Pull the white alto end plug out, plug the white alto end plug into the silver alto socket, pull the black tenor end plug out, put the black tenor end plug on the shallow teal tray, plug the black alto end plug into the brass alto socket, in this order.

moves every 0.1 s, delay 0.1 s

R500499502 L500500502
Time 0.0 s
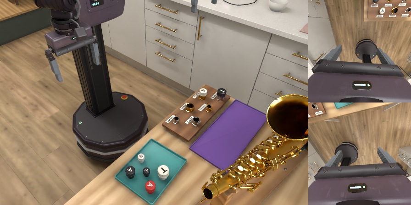C543 R446608399500600500426500433110e386534446 L549599487500600500426500433110e521527560

R499499501
R497498500
R495497498499500499500 L499499501
R492495496499500498500
R488493494499501497500
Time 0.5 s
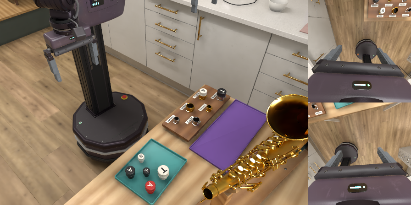C543 R445608398500600500426500433110e385534446 L549599488500600500426500433110e521528560

R484492492499501496500
R481492491498500496500
R479491490498500495500
R477492490498501494500e479503504
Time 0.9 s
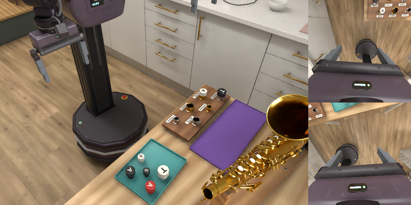C543 R438605395506600498426503433110e377535447 L549599487500600500426500433110e521527560

R475493490498500493500e477504505
R474493490498499493500e475508505
R473496491498499492500e473511504
R473499492498499491500e472514504
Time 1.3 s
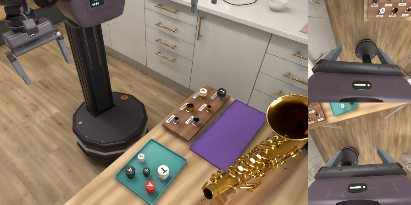C543 R427602389517598495426509433110e365538449 L549599487500600500426500433110e521528559

R475502493498498490500e471518504
R478505495499497490500
R483508498499495489500
R488512499498494488500
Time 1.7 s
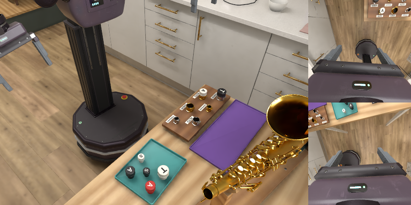C543 R416603386532595494431519430110e351546452 L548599487500600500426500433110e521528559

R494515501498493488500e478532500
R502516503498492487500e483534498
R511518504498491486500e487538496
R519521504499492485500e492542493
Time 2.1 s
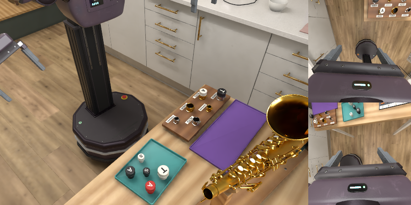C543 R413610385550586496444529423110e340562452 L548599487500600500426500433110e521527559

R526525502503495484500e500545488
R533529501508499483500e507546484
R540532502512501484500e513546483
R550531504514501485500e523546481
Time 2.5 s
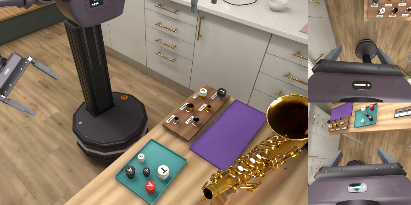C543 R425621385570571505459545421110e339581448 L549599487500600500426500433110e521528559

R559529508514500487500e530542479
R567524514514498489500e537536479
R573519520512495491500e544530479
R577513525510494493500e549522478
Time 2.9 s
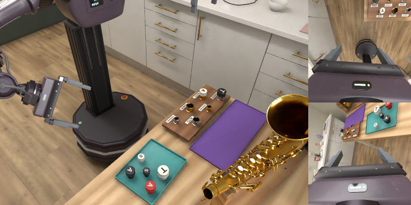C543 R451635388583553519472569433110e352599439 L549599487500600500426500433110e521528559

R579508531509492495500e553515482
R578503536506491497500e556507483
R576498540504490499500e558500487
R572496543501490501500e559493489
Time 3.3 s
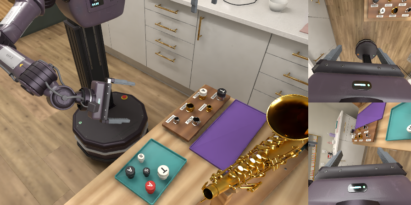C543 R486639401583542537486580441110e374606430 L549599487500600500426500433110e521527560

R566497546497490504500e558487493
R557499548494489506500e557481496
R549500547492489508500e556477501
R542501543489490509500e553474506
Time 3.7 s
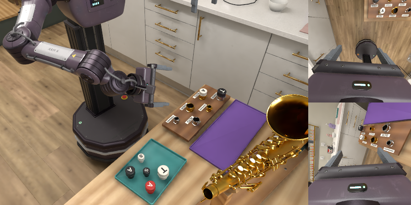C543 R516639420573547549492578437110e399601427 L549599487500600500426500433110e521527560

R536501537487492508500e547471508
R530501531485493508500e544471512
R525500525484493508500e543469516
R521499519483494507500e538469518
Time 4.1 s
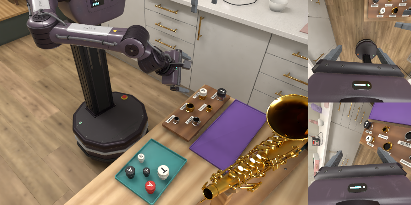C543 R533640437559566548492563423110e420589430 L549599488500600500426500433110e521527560

R517497512483496506500e533473520
R515494507483497505500e529475520
R513493504483497504500e526474522
R511492501483498503500e523476522
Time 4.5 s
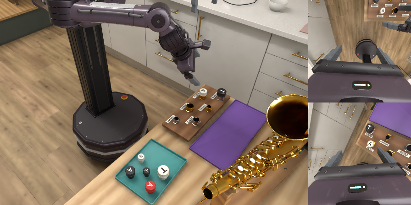C543 R542639442548581533493540409110e434576438 L549599488500600500426500433110e521527560

R509490498484499503500e521480522
R508489496486499502500e517483520
R507489496488499501500e514486518
R505489496489500501500
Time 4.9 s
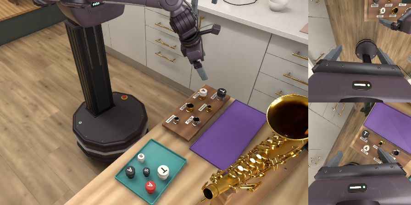C543 R547635442543589513495517402110e441566447 L549599488500600500426500433110e521527560

R503490496491500501500
R502491497493500500500
R501493497495500500500
R500496498497500500500
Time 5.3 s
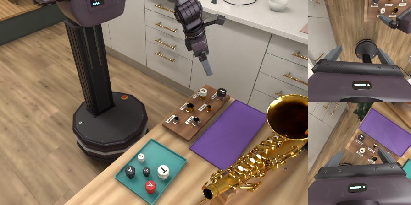C543 R550631440542591501495503400110e445561452 L549599488500600500426500433110e521527560

hold
hold
hold
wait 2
R496498501
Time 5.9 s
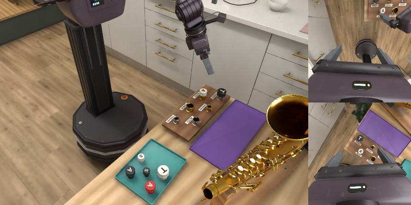C543 R550630439542591498495500400110e445561453 L549599488500600500426500433110e521527560

hold
hold
hold
R498502500 L498501500
R498507501e503507504 L498507500e500509496
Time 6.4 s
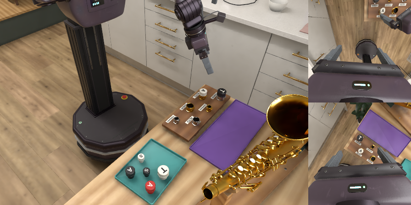C543 R550630439542591498495500400110e445560452 L549599488500600500426500433110e521527560

R498514501e503515504 L499515501e499517496
R498521500e503522502 L499521501e501522496
R498524500e503525501 L498524500e503523497
R498523500e503524501 L498523500e502523497
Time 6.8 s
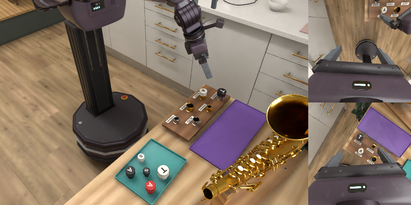C543 R550636439542591498495500400110e445565453 L549605488500600500426500433110e521533560

R498520501e503523502 L499519500e500522496
R498518501e503522502 L498518501e500521496
R498518500e503522502 L498519501e500521496
R498518500e503522502 L499518500e500521495
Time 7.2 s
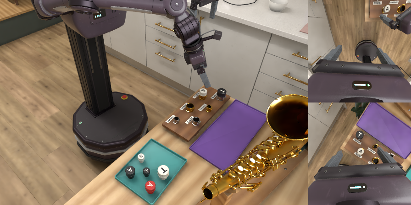C543 R550646440542591498495500400110e445575452 L549615488500600500426500433110e522543560

R498518500e503522502 L499518500e500521495
R498515500e503520503 L498515500e498519495
R498508500e503514504 L498508501e496513495
R498501501e503507503
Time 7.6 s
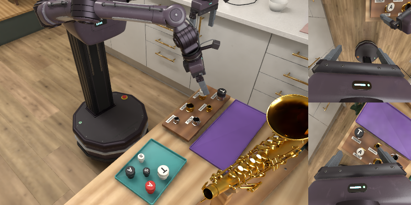C543 R550654439542591498495500400110e445583453 L549623488500600500426500433110e522551560

hold
hold
hold
hold
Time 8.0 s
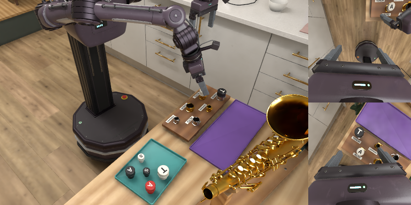C543 R550655439542591498495500400110e445584453 L549624488500600500426500433110e521552560

hold
hold
hold
R498506500500500500460
R499513499499500500460
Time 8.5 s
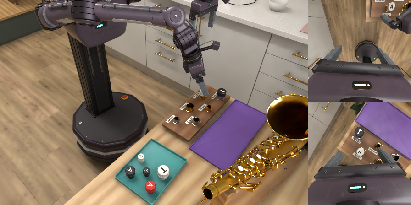C543 R550655439542591498495500400110e445584453 L549624488500600500426500433110e521552560

R499517499499500500460
R498517499
R498514500500500500460
R498508500500500500460
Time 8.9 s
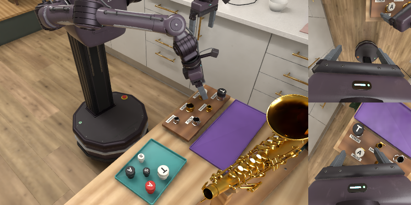C543 R550663439542591498495500400082e445588452 L549624488500600500426500433110e521552560

R498503500500500499470
hold
hold
R499499500500500500473
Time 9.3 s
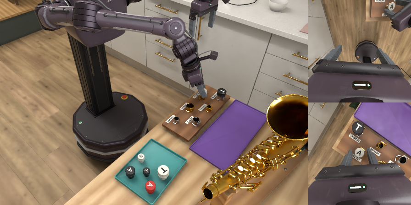C543 R550664439542591498495500400045e445589451 L549624488500600500426500433110e521552560

hold
hold
hold
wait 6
R499499500500495500500
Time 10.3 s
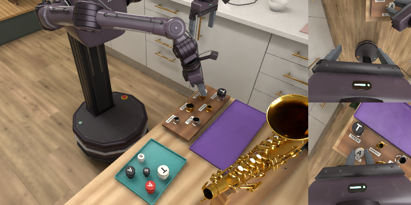C543 R550664439542591498495500400028e445589451 L549624488500600500426500433110e521553560

R499498500500490500500
R498497500500489500500
R498497500500489500500
R498496500500489499500 L498499500
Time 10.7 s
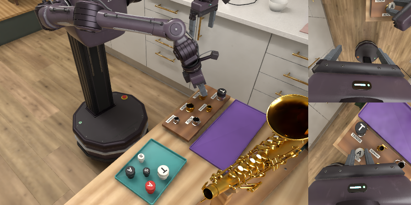C543 R550664439542591504509500400028e446589451 L549624488500600500426500433110e521553560

R498496501499489499500
R498496501499489500500
R498495501500489500500
R499495501500489500500
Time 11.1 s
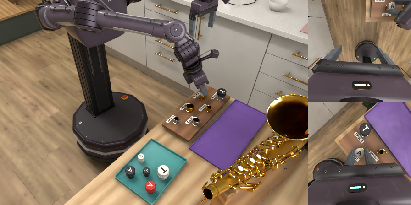C543 R550663439541591511526500404028e446589452 L549624488500600500426500433110e521552560

R498496501500489500500
R498496501500489499500
R498496501500490500500
R498493501500494500500
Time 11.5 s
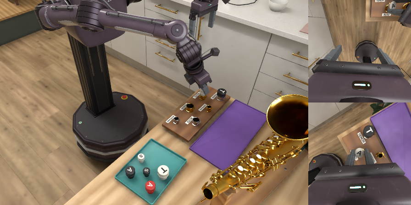C543 R550661439538591518542500409028e448590454 L549624488500600500426500433110e521552560

R498490501
R498489500
R498490500
hold
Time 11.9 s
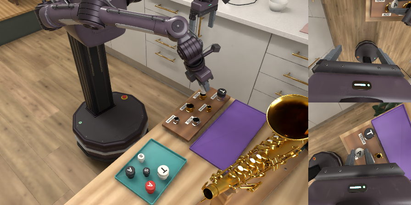C543 R550658439538591519546500411028e449589455 L549624488500600500426500433110e521552560

hold
hold
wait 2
R497499501
hold
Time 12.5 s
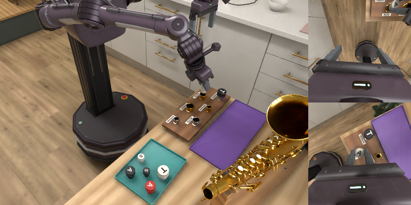C543 R550657439538591519545500411028e449588456 L549624488500600500426500433110e521553560

hold
hold
R497497496500503500500
R495496490500506500500
R491495477500510500500
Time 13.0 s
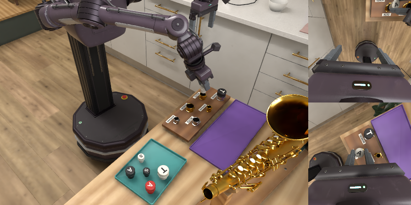C543 R550657439538591518544500410028e448588455 L549624488500600500426500433110e521553560

R487496465500514500500e493501491
R485497460500516499500e492501490
R486497461500516499500e494503492
R486497463500516500500e498506495
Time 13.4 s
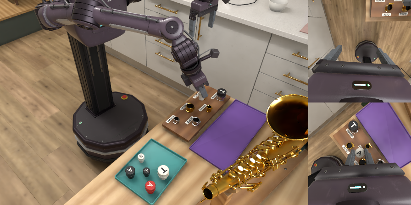C543 R545655425541591511525500403028e444587451 L549624488500600500426500433110e521552560

R487496465499516500500e500507497
R488497471499513500500e502507499
R490498477500510500500e504507501
R493499484500507500500
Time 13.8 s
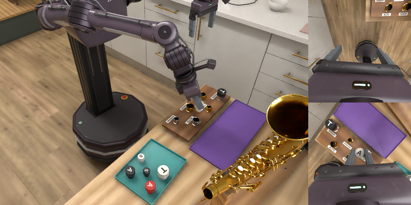C543 R540654409542591501503500400028e442588449 L549624488500600500426500433110e521552560

R496499492500504500500
R497499498
hold
hold
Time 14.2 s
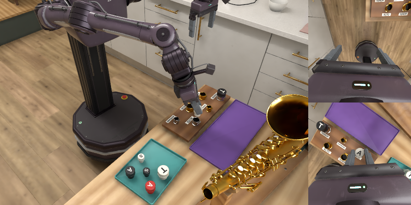C543 R539654404542591498495500400028e443589449 L549624488500600500426500433110e521552560

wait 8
R498500501
R497503501
R497505501
R497505501
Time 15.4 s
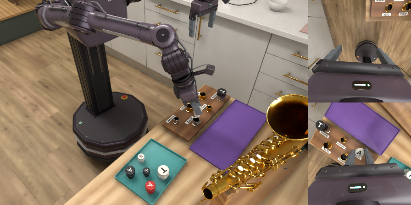C543 R539655404542591498496500400028e443589448 L549624488500600500426500433110e521552560

R497504502
R497504502
R498505501
R498505501
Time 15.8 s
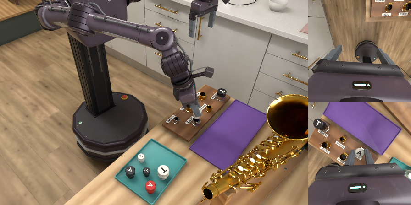C543 R538657404542591498496500400028e442590448 L549624488500600500426500433110e521552560

R498504501
R498504501
R498504501
R497505501
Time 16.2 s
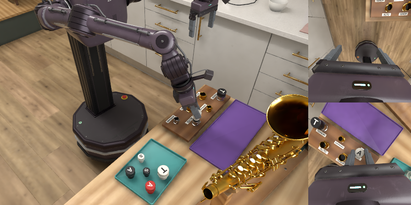C543 R539659404542591498496500400028e442591447 L549624488500600500426500433110e521552560

R497505501
R498505501
R497506501
R497505501
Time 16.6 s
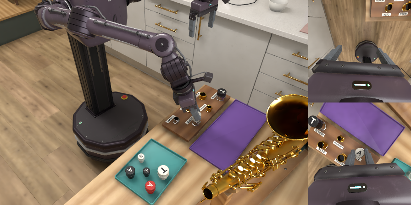C543 R539662404542591498496500400028e442592446 L549624488500600500426500433110e521552560

R497505501
R497505501
R497505501
R497506501
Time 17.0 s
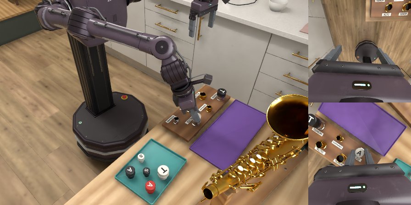C543 R539663404543590498496500400028e442593446 L549624488500600500426500433110e521552560

R497507501
R497507501
R497508501
R498500501500500500500
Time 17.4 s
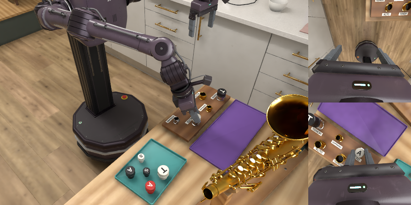C543 R539664404543590498496500400028e442594446 L549624488500600500426500433110e521552560

hold
hold
hold
hold
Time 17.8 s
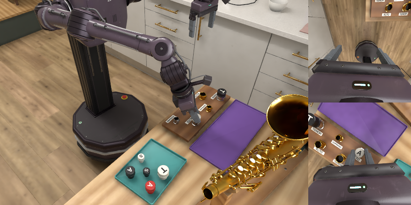C543 R539664404543590498496500400028e441594446 L549624488500600500426500433110e521552559

hold
R497500501500501501517
hold
hold
hold
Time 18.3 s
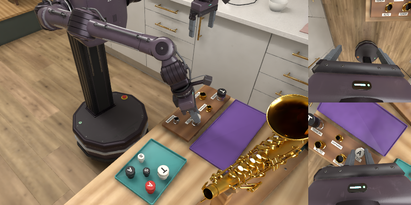C543 R539664404542591498495500400028e442594446 L549624488500600500426500433110e521552560

hold
hold
hold
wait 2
R498489501
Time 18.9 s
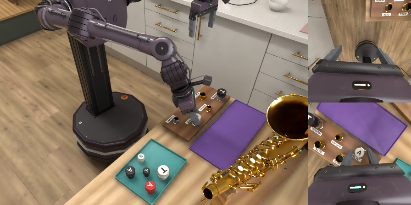C543 R538665404542591498495500400045e442594446 L549624488500600500426500433110e521552560

R500479504500499499500
R511477517500496496500
R524482531501494494503
R532488539501492492500
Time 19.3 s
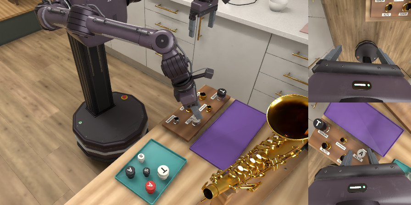C543 R541658407545589499498500400045e442591447 L549624488500600500426500433110e521552560

R534494542501490490500
R533497542501491490500
R532497539501492491500
R527497534500493493500
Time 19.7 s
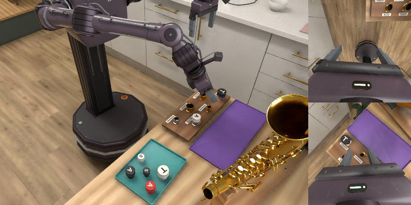C543 R556654425556583507511501401048e445593449 L549624488500600500426500433110e521552560

R521498528500494494500
R514498519501496495500
R507499511501498497500
R501499505e503501503
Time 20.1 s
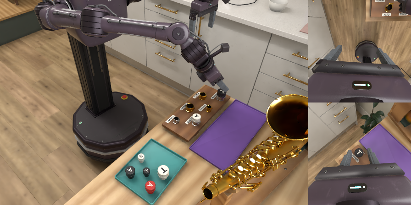C543 R567654437562577513520500402048e450596454 L549624488500600500426500433110e521552560

hold
hold
hold
hold
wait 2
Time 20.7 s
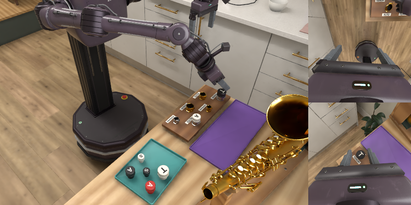C543 R568654438563577513521500402048e450595454 L549624488500600500426500433110e521552560

R498499500
hold
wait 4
R498506500
R498513500
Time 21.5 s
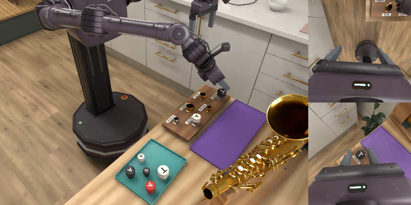C543 R568654438563577513521500402048e450595454 L549624488500600500426500433110e521552560

R498518500
R498517500
R497513500
R497507500
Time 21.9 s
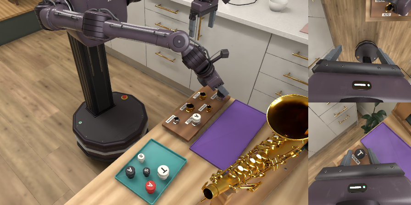C543 R568661438563577514521500402048e451599454 L549624488500600500426500433110e521552560

R498503500
hold
hold
R497499501500500500475
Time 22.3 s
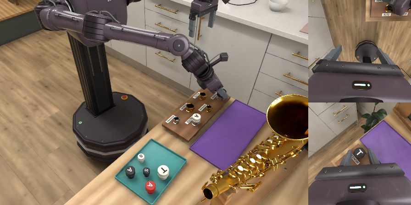C543 R568663438563577513521500402048e451601454 L549624488500600500426500433110e521552560

hold
hold
hold
hold
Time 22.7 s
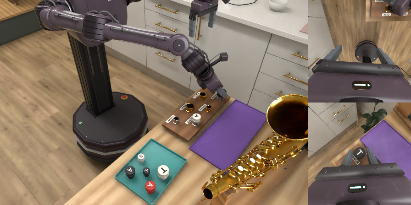C543 R568663438563577513521500402036e451601454 L549624488500600500426500433110e521552560

hold
hold
hold
R498498500500504499500
R498497500500509499500
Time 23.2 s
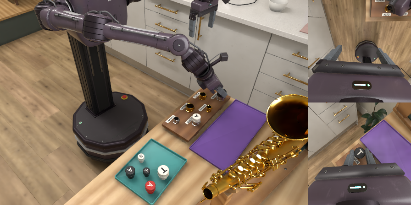C543 R568663438563577513520500402033e451601454 L549624488500600500426500433110e521552560

R498497500500511500500
R498496500500512500500
R497496500500512500500
R497495500500511499500
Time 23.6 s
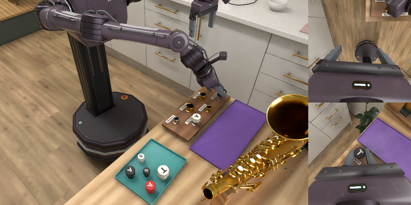C543 R568663437564577501502500400033e449599452 L549624488500600500426500433110e521552560

R498495500500511499500
R498496500500511500500
R498496500500511500500
R498496500500511499500e506496507
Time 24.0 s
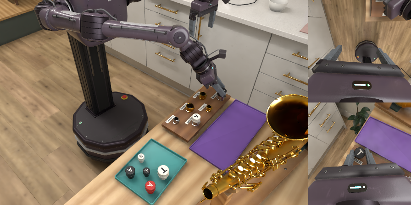C543 R568662437563577490485500401033e449598452 L549624488500600500426500433110e521552560

R498495500500511499500e507497508
R498494501500510500500
R498492500500506500500
R498490500
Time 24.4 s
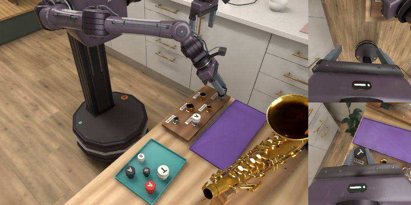C543 R568660437561577480470500405033e451597454 L549624488500600500426500433110e521552560

R498489500
R498491500
R498495501
R498498501
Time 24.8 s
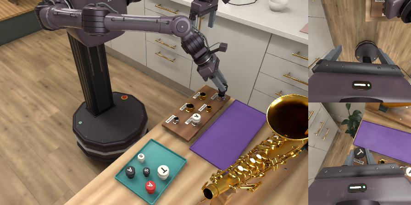C543 R568656437561577480469500405033e451595455 L549624488500600500426500433110e521552560

hold
hold
R491496494500501500500
R484493486500502500500
R474491477500503500500
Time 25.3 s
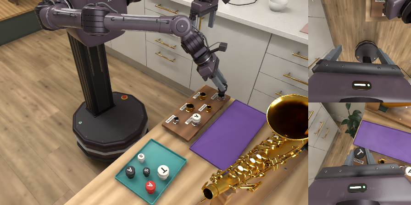C543 R567655436561577480469500405033e450594454 L549624488500600500426500433110e521552560

R467492470500503500500e473492476
R463494466500503500500e470492476
R462496465500504500500
R461497465501504500500
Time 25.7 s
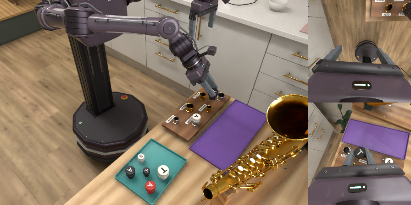C543 R554652423560576477464499407033e437590443 L549624488500600500426500433110e521552560

R462498465500504500500
R462499465500504500500e471499485
R462499465500504500500e471499487
R462499465500504500500e471500489
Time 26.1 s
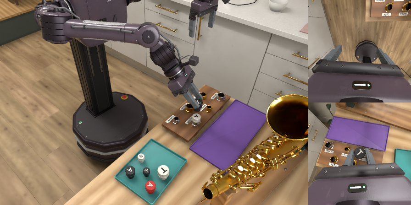C543 R537652407559576473458500409033e422590434 L549624488500600500426500433110e521552560

R462500465500504500500
R462499465500504500500
R462499465500504500500
R464501467500504500500
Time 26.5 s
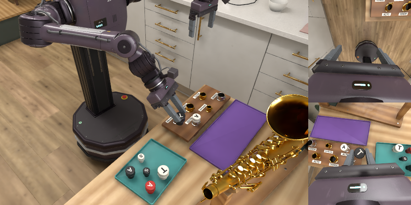C543 R520652391557576470453500412033e408590430 L549624488500600500426500433110e521552560

R466503468500504501500e481503497
R472507474500504501500e487503498
R479510482500503500500e491505498
R487511489500502500500
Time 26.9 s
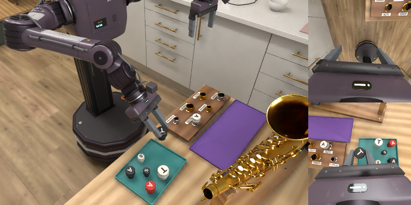C543 R506653377555577466448500415033e398592428 L549624487500600500426500433110e521552560

R493507494
R497503498499501500500
R499500501
hold
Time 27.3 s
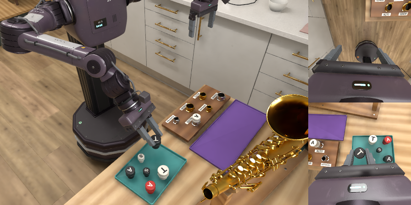C543 R502657373554577465446500416033e395594427 L549624487500600500426500433110e521552560

hold
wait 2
R500498502
R501498502
hold
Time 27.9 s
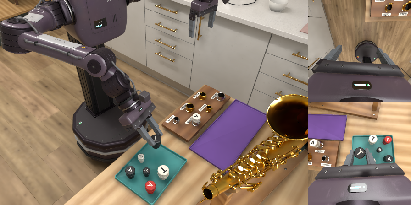C543 R502657374554576465446500416033e395593427 L549624487500600500426500433110e521552560

hold
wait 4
R500508502
R500517502
R500522501
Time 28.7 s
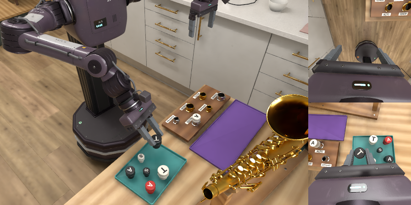C543 R502659374554576465446500416033e396594427 L549624488500600500426500433110e521552560

R499520501
R499515501
R499509501
R500505501
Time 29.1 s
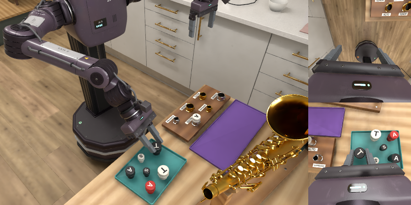C543 R502668374554577465446500416033e396598426 L549624487500600500426500433110e521552560

R500504502
hold
hold
R499501501
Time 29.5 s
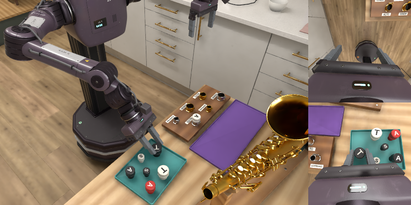C543 R503669374554576465446500416033e396599426 L549624488500600500426500433110e521552560

hold
R499501501501500500513
R499500501
R499499501500500500517
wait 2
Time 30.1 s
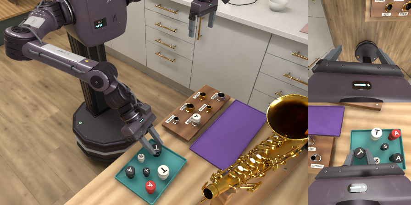C543 R502669374554576465446500416033e396599426 L549624488500600500426500433110e521552560

hold
hold
hold
R500490502e504494501
R498482500500500501500
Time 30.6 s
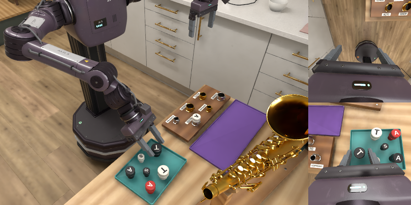C543 R502669374554576465446500416050e396599426 L549624488500600500426500433110e521552560

R492481494502503504500
R485485487505506506497
R478490478507509508500
R472496473509510510500
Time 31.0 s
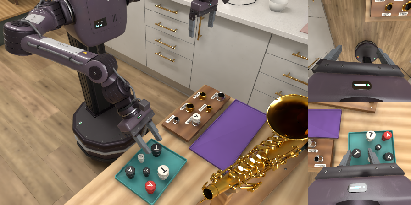C543 R499662371549580466442500418050e398595427 L549624488500600500426500433110e521552560

R472498474509509510496
R474498477507509510500
R478498481506508508500
R483498486505506506500
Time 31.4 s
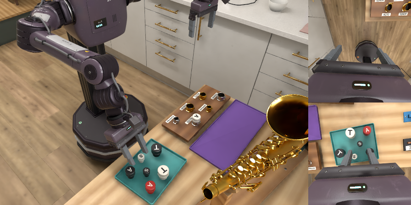C543 R487661359532590471431501428046e409593429 L549624487500600500426500433110e521552560

R489499492503504504500
R493499496501502503500
hold
R498499502
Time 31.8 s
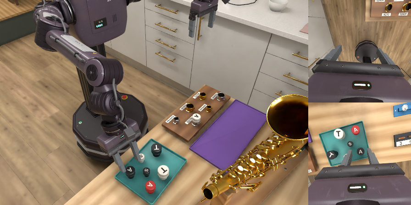C543 R482661353524594475426500433046e420595432 L549624488500600500426500433110e521552560

hold
hold
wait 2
R498500504
hold
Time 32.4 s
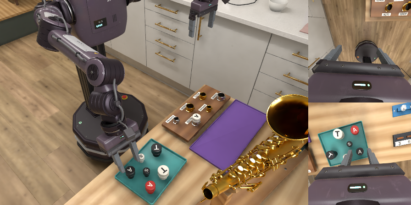C543 R482661353523594475426500433046e421595432 L549624488500600500426500433110e521552560

hold
hold
hold
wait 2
R498506503
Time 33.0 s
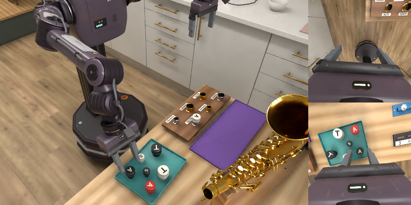C543 R482661354523594474426500433046e420595432 L549624488500600500426500433110e521552560

R498514504
R498518503
R498517502e501508499
R499513502e503506500
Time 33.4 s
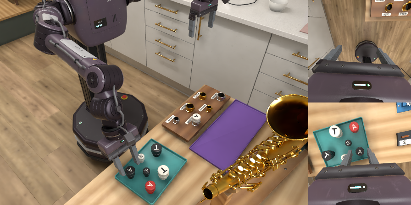C543 R481667354523594475426500433046e418597431 L549624487500600500426500433110e521552560

R499507503
R499503503
hold
hold
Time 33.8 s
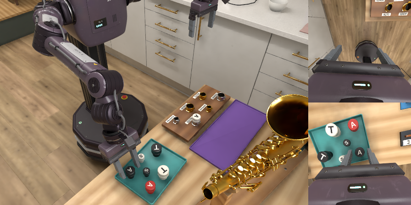C543 R481671354523594475426500433046e417598430 L549624488500600500426500433110e521552560

R499499502500500500472
hold
hold
hold
hold
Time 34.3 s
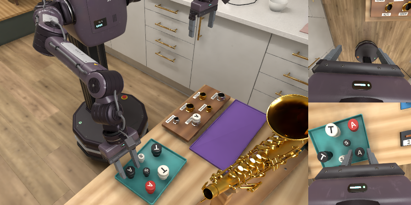C543 R481671354523594475426500433036e418598431 L549624488500600500426500433110e521552560

hold
hold
hold
R498489502
R500478504
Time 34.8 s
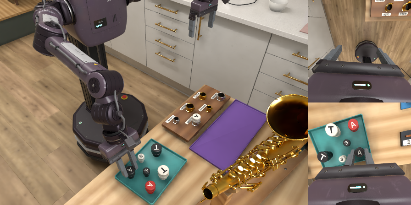C543 R481671354523594475426500433028e418598431 L549624487500600500426500433110e521552560

R506469511500498500500
R513466520500495500500
R521473531500492500500
R528483539500490500500
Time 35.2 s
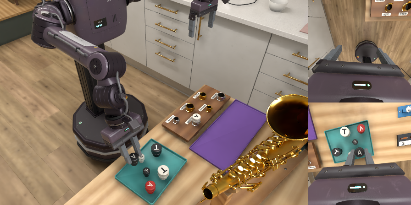C543 R486657359525594476430500429028e418592432 L549624488500600500426500433110e521552560

R531490542500489500500e507492505
R532494543500489500500e510493506
R532497543500489500500e513494507
R532498543500489500500
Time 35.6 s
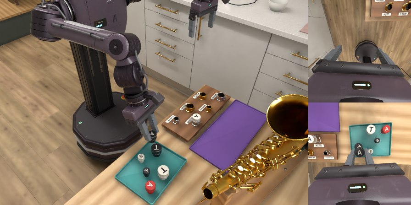C543 R500654377528594480443500418028e418587434 L549624488500600500426500433110e521552560

R532499543501490500500
R532499543501489500500
R532500543500489500500
R532500542500489499500
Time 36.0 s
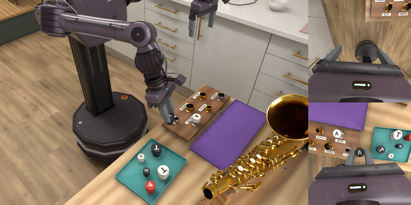C543 R515653396531594485457500410028e424586437 L549624488500600500426500433110e521552560

R531499542500489499500
R531498542500489500500e527499518
R532499542500489500500e529498522
R532499542500489499500e529502522
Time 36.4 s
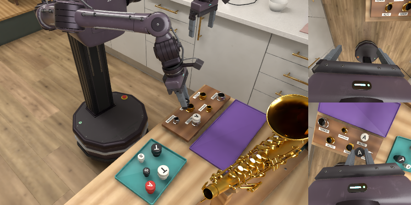C543 R530653415533594491473500404028e434585442 L549624488500600500426500433110e521552560

R530499541500490500500
R528499539500490500500
R524499533500491499500
R518499526500494499500
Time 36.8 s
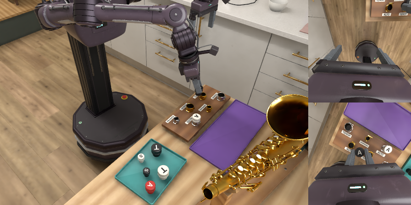C543 R544653432534594496489500401028e446586453 L549624488500600500426500433110e521552560

R512499517500496500500
R506499510500497500500
R501499505
hold
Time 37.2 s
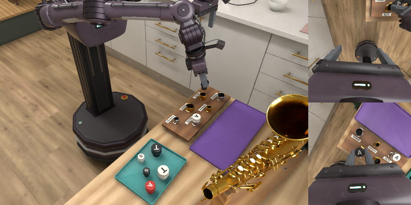C543 R550653439534594498495500400028e452588460 L549624488500600500426500433110e521552560

hold
R498500501
hold
hold
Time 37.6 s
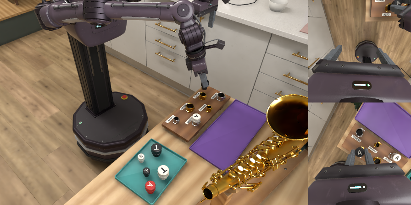C543 R550653439534594499495500400028e452588460 L549624488500600500426500433110e521552560

R497499500
hold
hold
hold
hold
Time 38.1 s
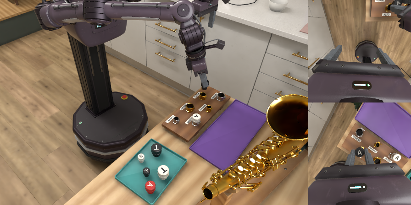C543 R550653439534594498495500400028e452588460 L549624488500600500426500433110e521552560

hold
R497499500
R496499499
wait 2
R498500500
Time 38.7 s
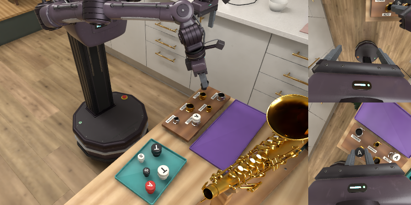C543 R549653439534594498495500400028e452588460 L549624488500600500426500433110e521552560

hold
hold
R497502501
R497504501
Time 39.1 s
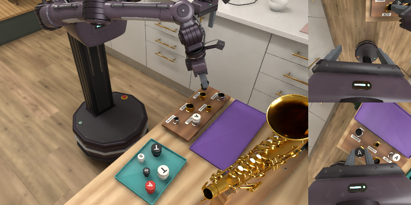C543 R549653439534594498495500400028e452588460 L549624488500600500426500433110e521552560

R498505500
R498504501
R497504501
R497504500
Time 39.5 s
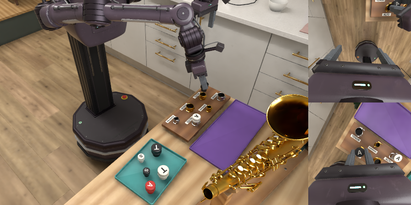C543 R550656439534594498495500400028e452589459 L549624488500600500426500433110e521552560

R497505500
R497505501
R498505501
R498504500
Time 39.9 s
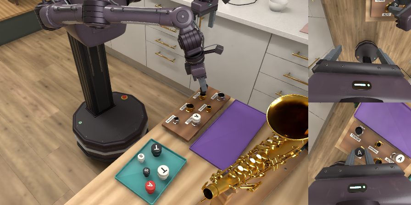C543 R549658439534594498495500400028e451590458 L549624488500600500426500433110e521552560

R498504500
R497504500
R497504500
R498504501
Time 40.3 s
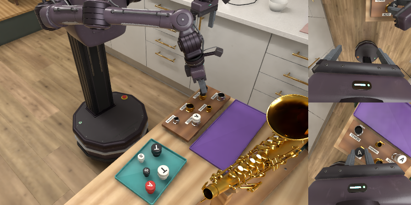C543 R549660439534594498495500400028e451591458 L549624488500600500426500433110e521552560

R498505501
R498505500
R498505500
R497505500
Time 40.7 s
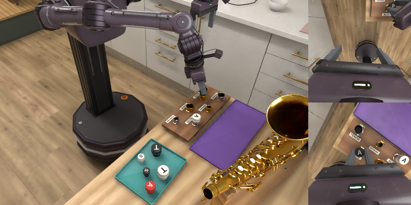C543 R549662439534594499495500400028e451592457 L549624488500600500426500433110e521552560

R497505500
R498505500
R498506500
R498506500
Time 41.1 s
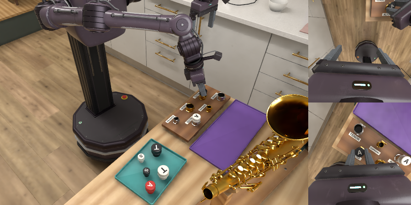C543 R549664439534594499495500400028e451593457 L549624488500600500426500433110e521552560

R498506500
R497508500
hold
R499500500500500500500
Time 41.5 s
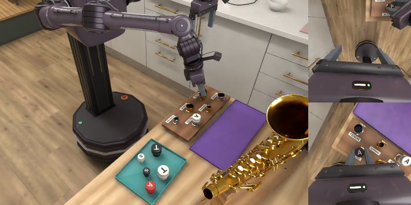C543 R549665439535594498495500400028e451593456 L549624488500600500426500433110e521552559

R498500500
hold
hold
hold
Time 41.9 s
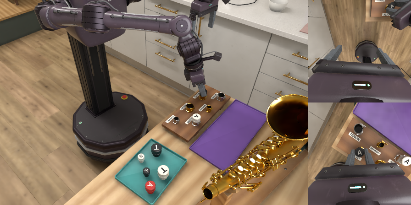C543 R549665439535594498495500400028e451593456 L549624488500600500426500433110e521552559

hold
R498500500500500501517
R497500500
hold
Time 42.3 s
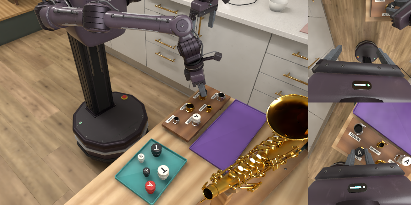C543 R549665439534594499495500400028e451593456 L549624488500600500426500433110e521552560

hold
hold
hold
hold
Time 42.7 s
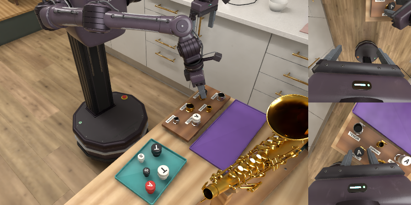C543 R549665438534594498495500400045e451593456 L549624488500600500426500433110e521552560

hold
hold
R498492501
R498482501
R495471501
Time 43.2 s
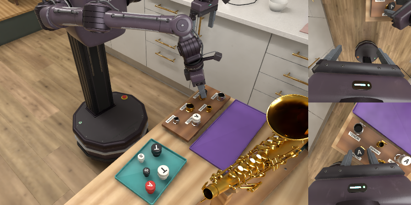C543 R549664439534594498495500400045e451593457 L549624488500600500426500433110e521552560

R491464501
R483464501
R477469501
R478475500
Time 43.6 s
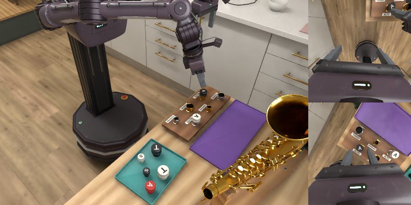C543 R546649439534594498495500400045e448585456 L549624488500600500426500433110e521552560

R482481501
R487487502
R492492501
R496497501
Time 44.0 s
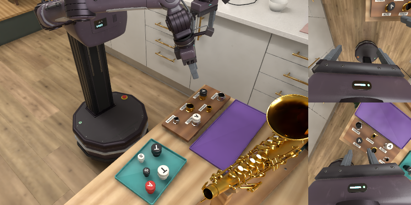C543 R539640439535594498495500400045e440579451 L549624488500600500426500433110e521552560

hold
hold
hold
hold
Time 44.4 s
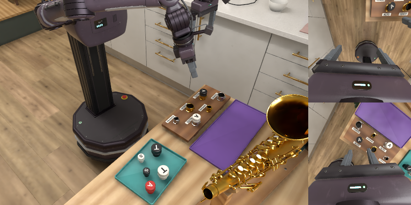C543 R538640439534594498495500400045e440579451 L549624488500600500426500433110e521552560

hold
hold
hold
hold
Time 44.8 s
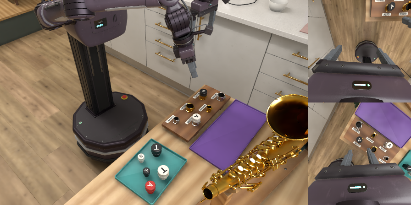C543 R538640439534594498495500400045e440579451 L549624488500600500426500433110e521552560

done
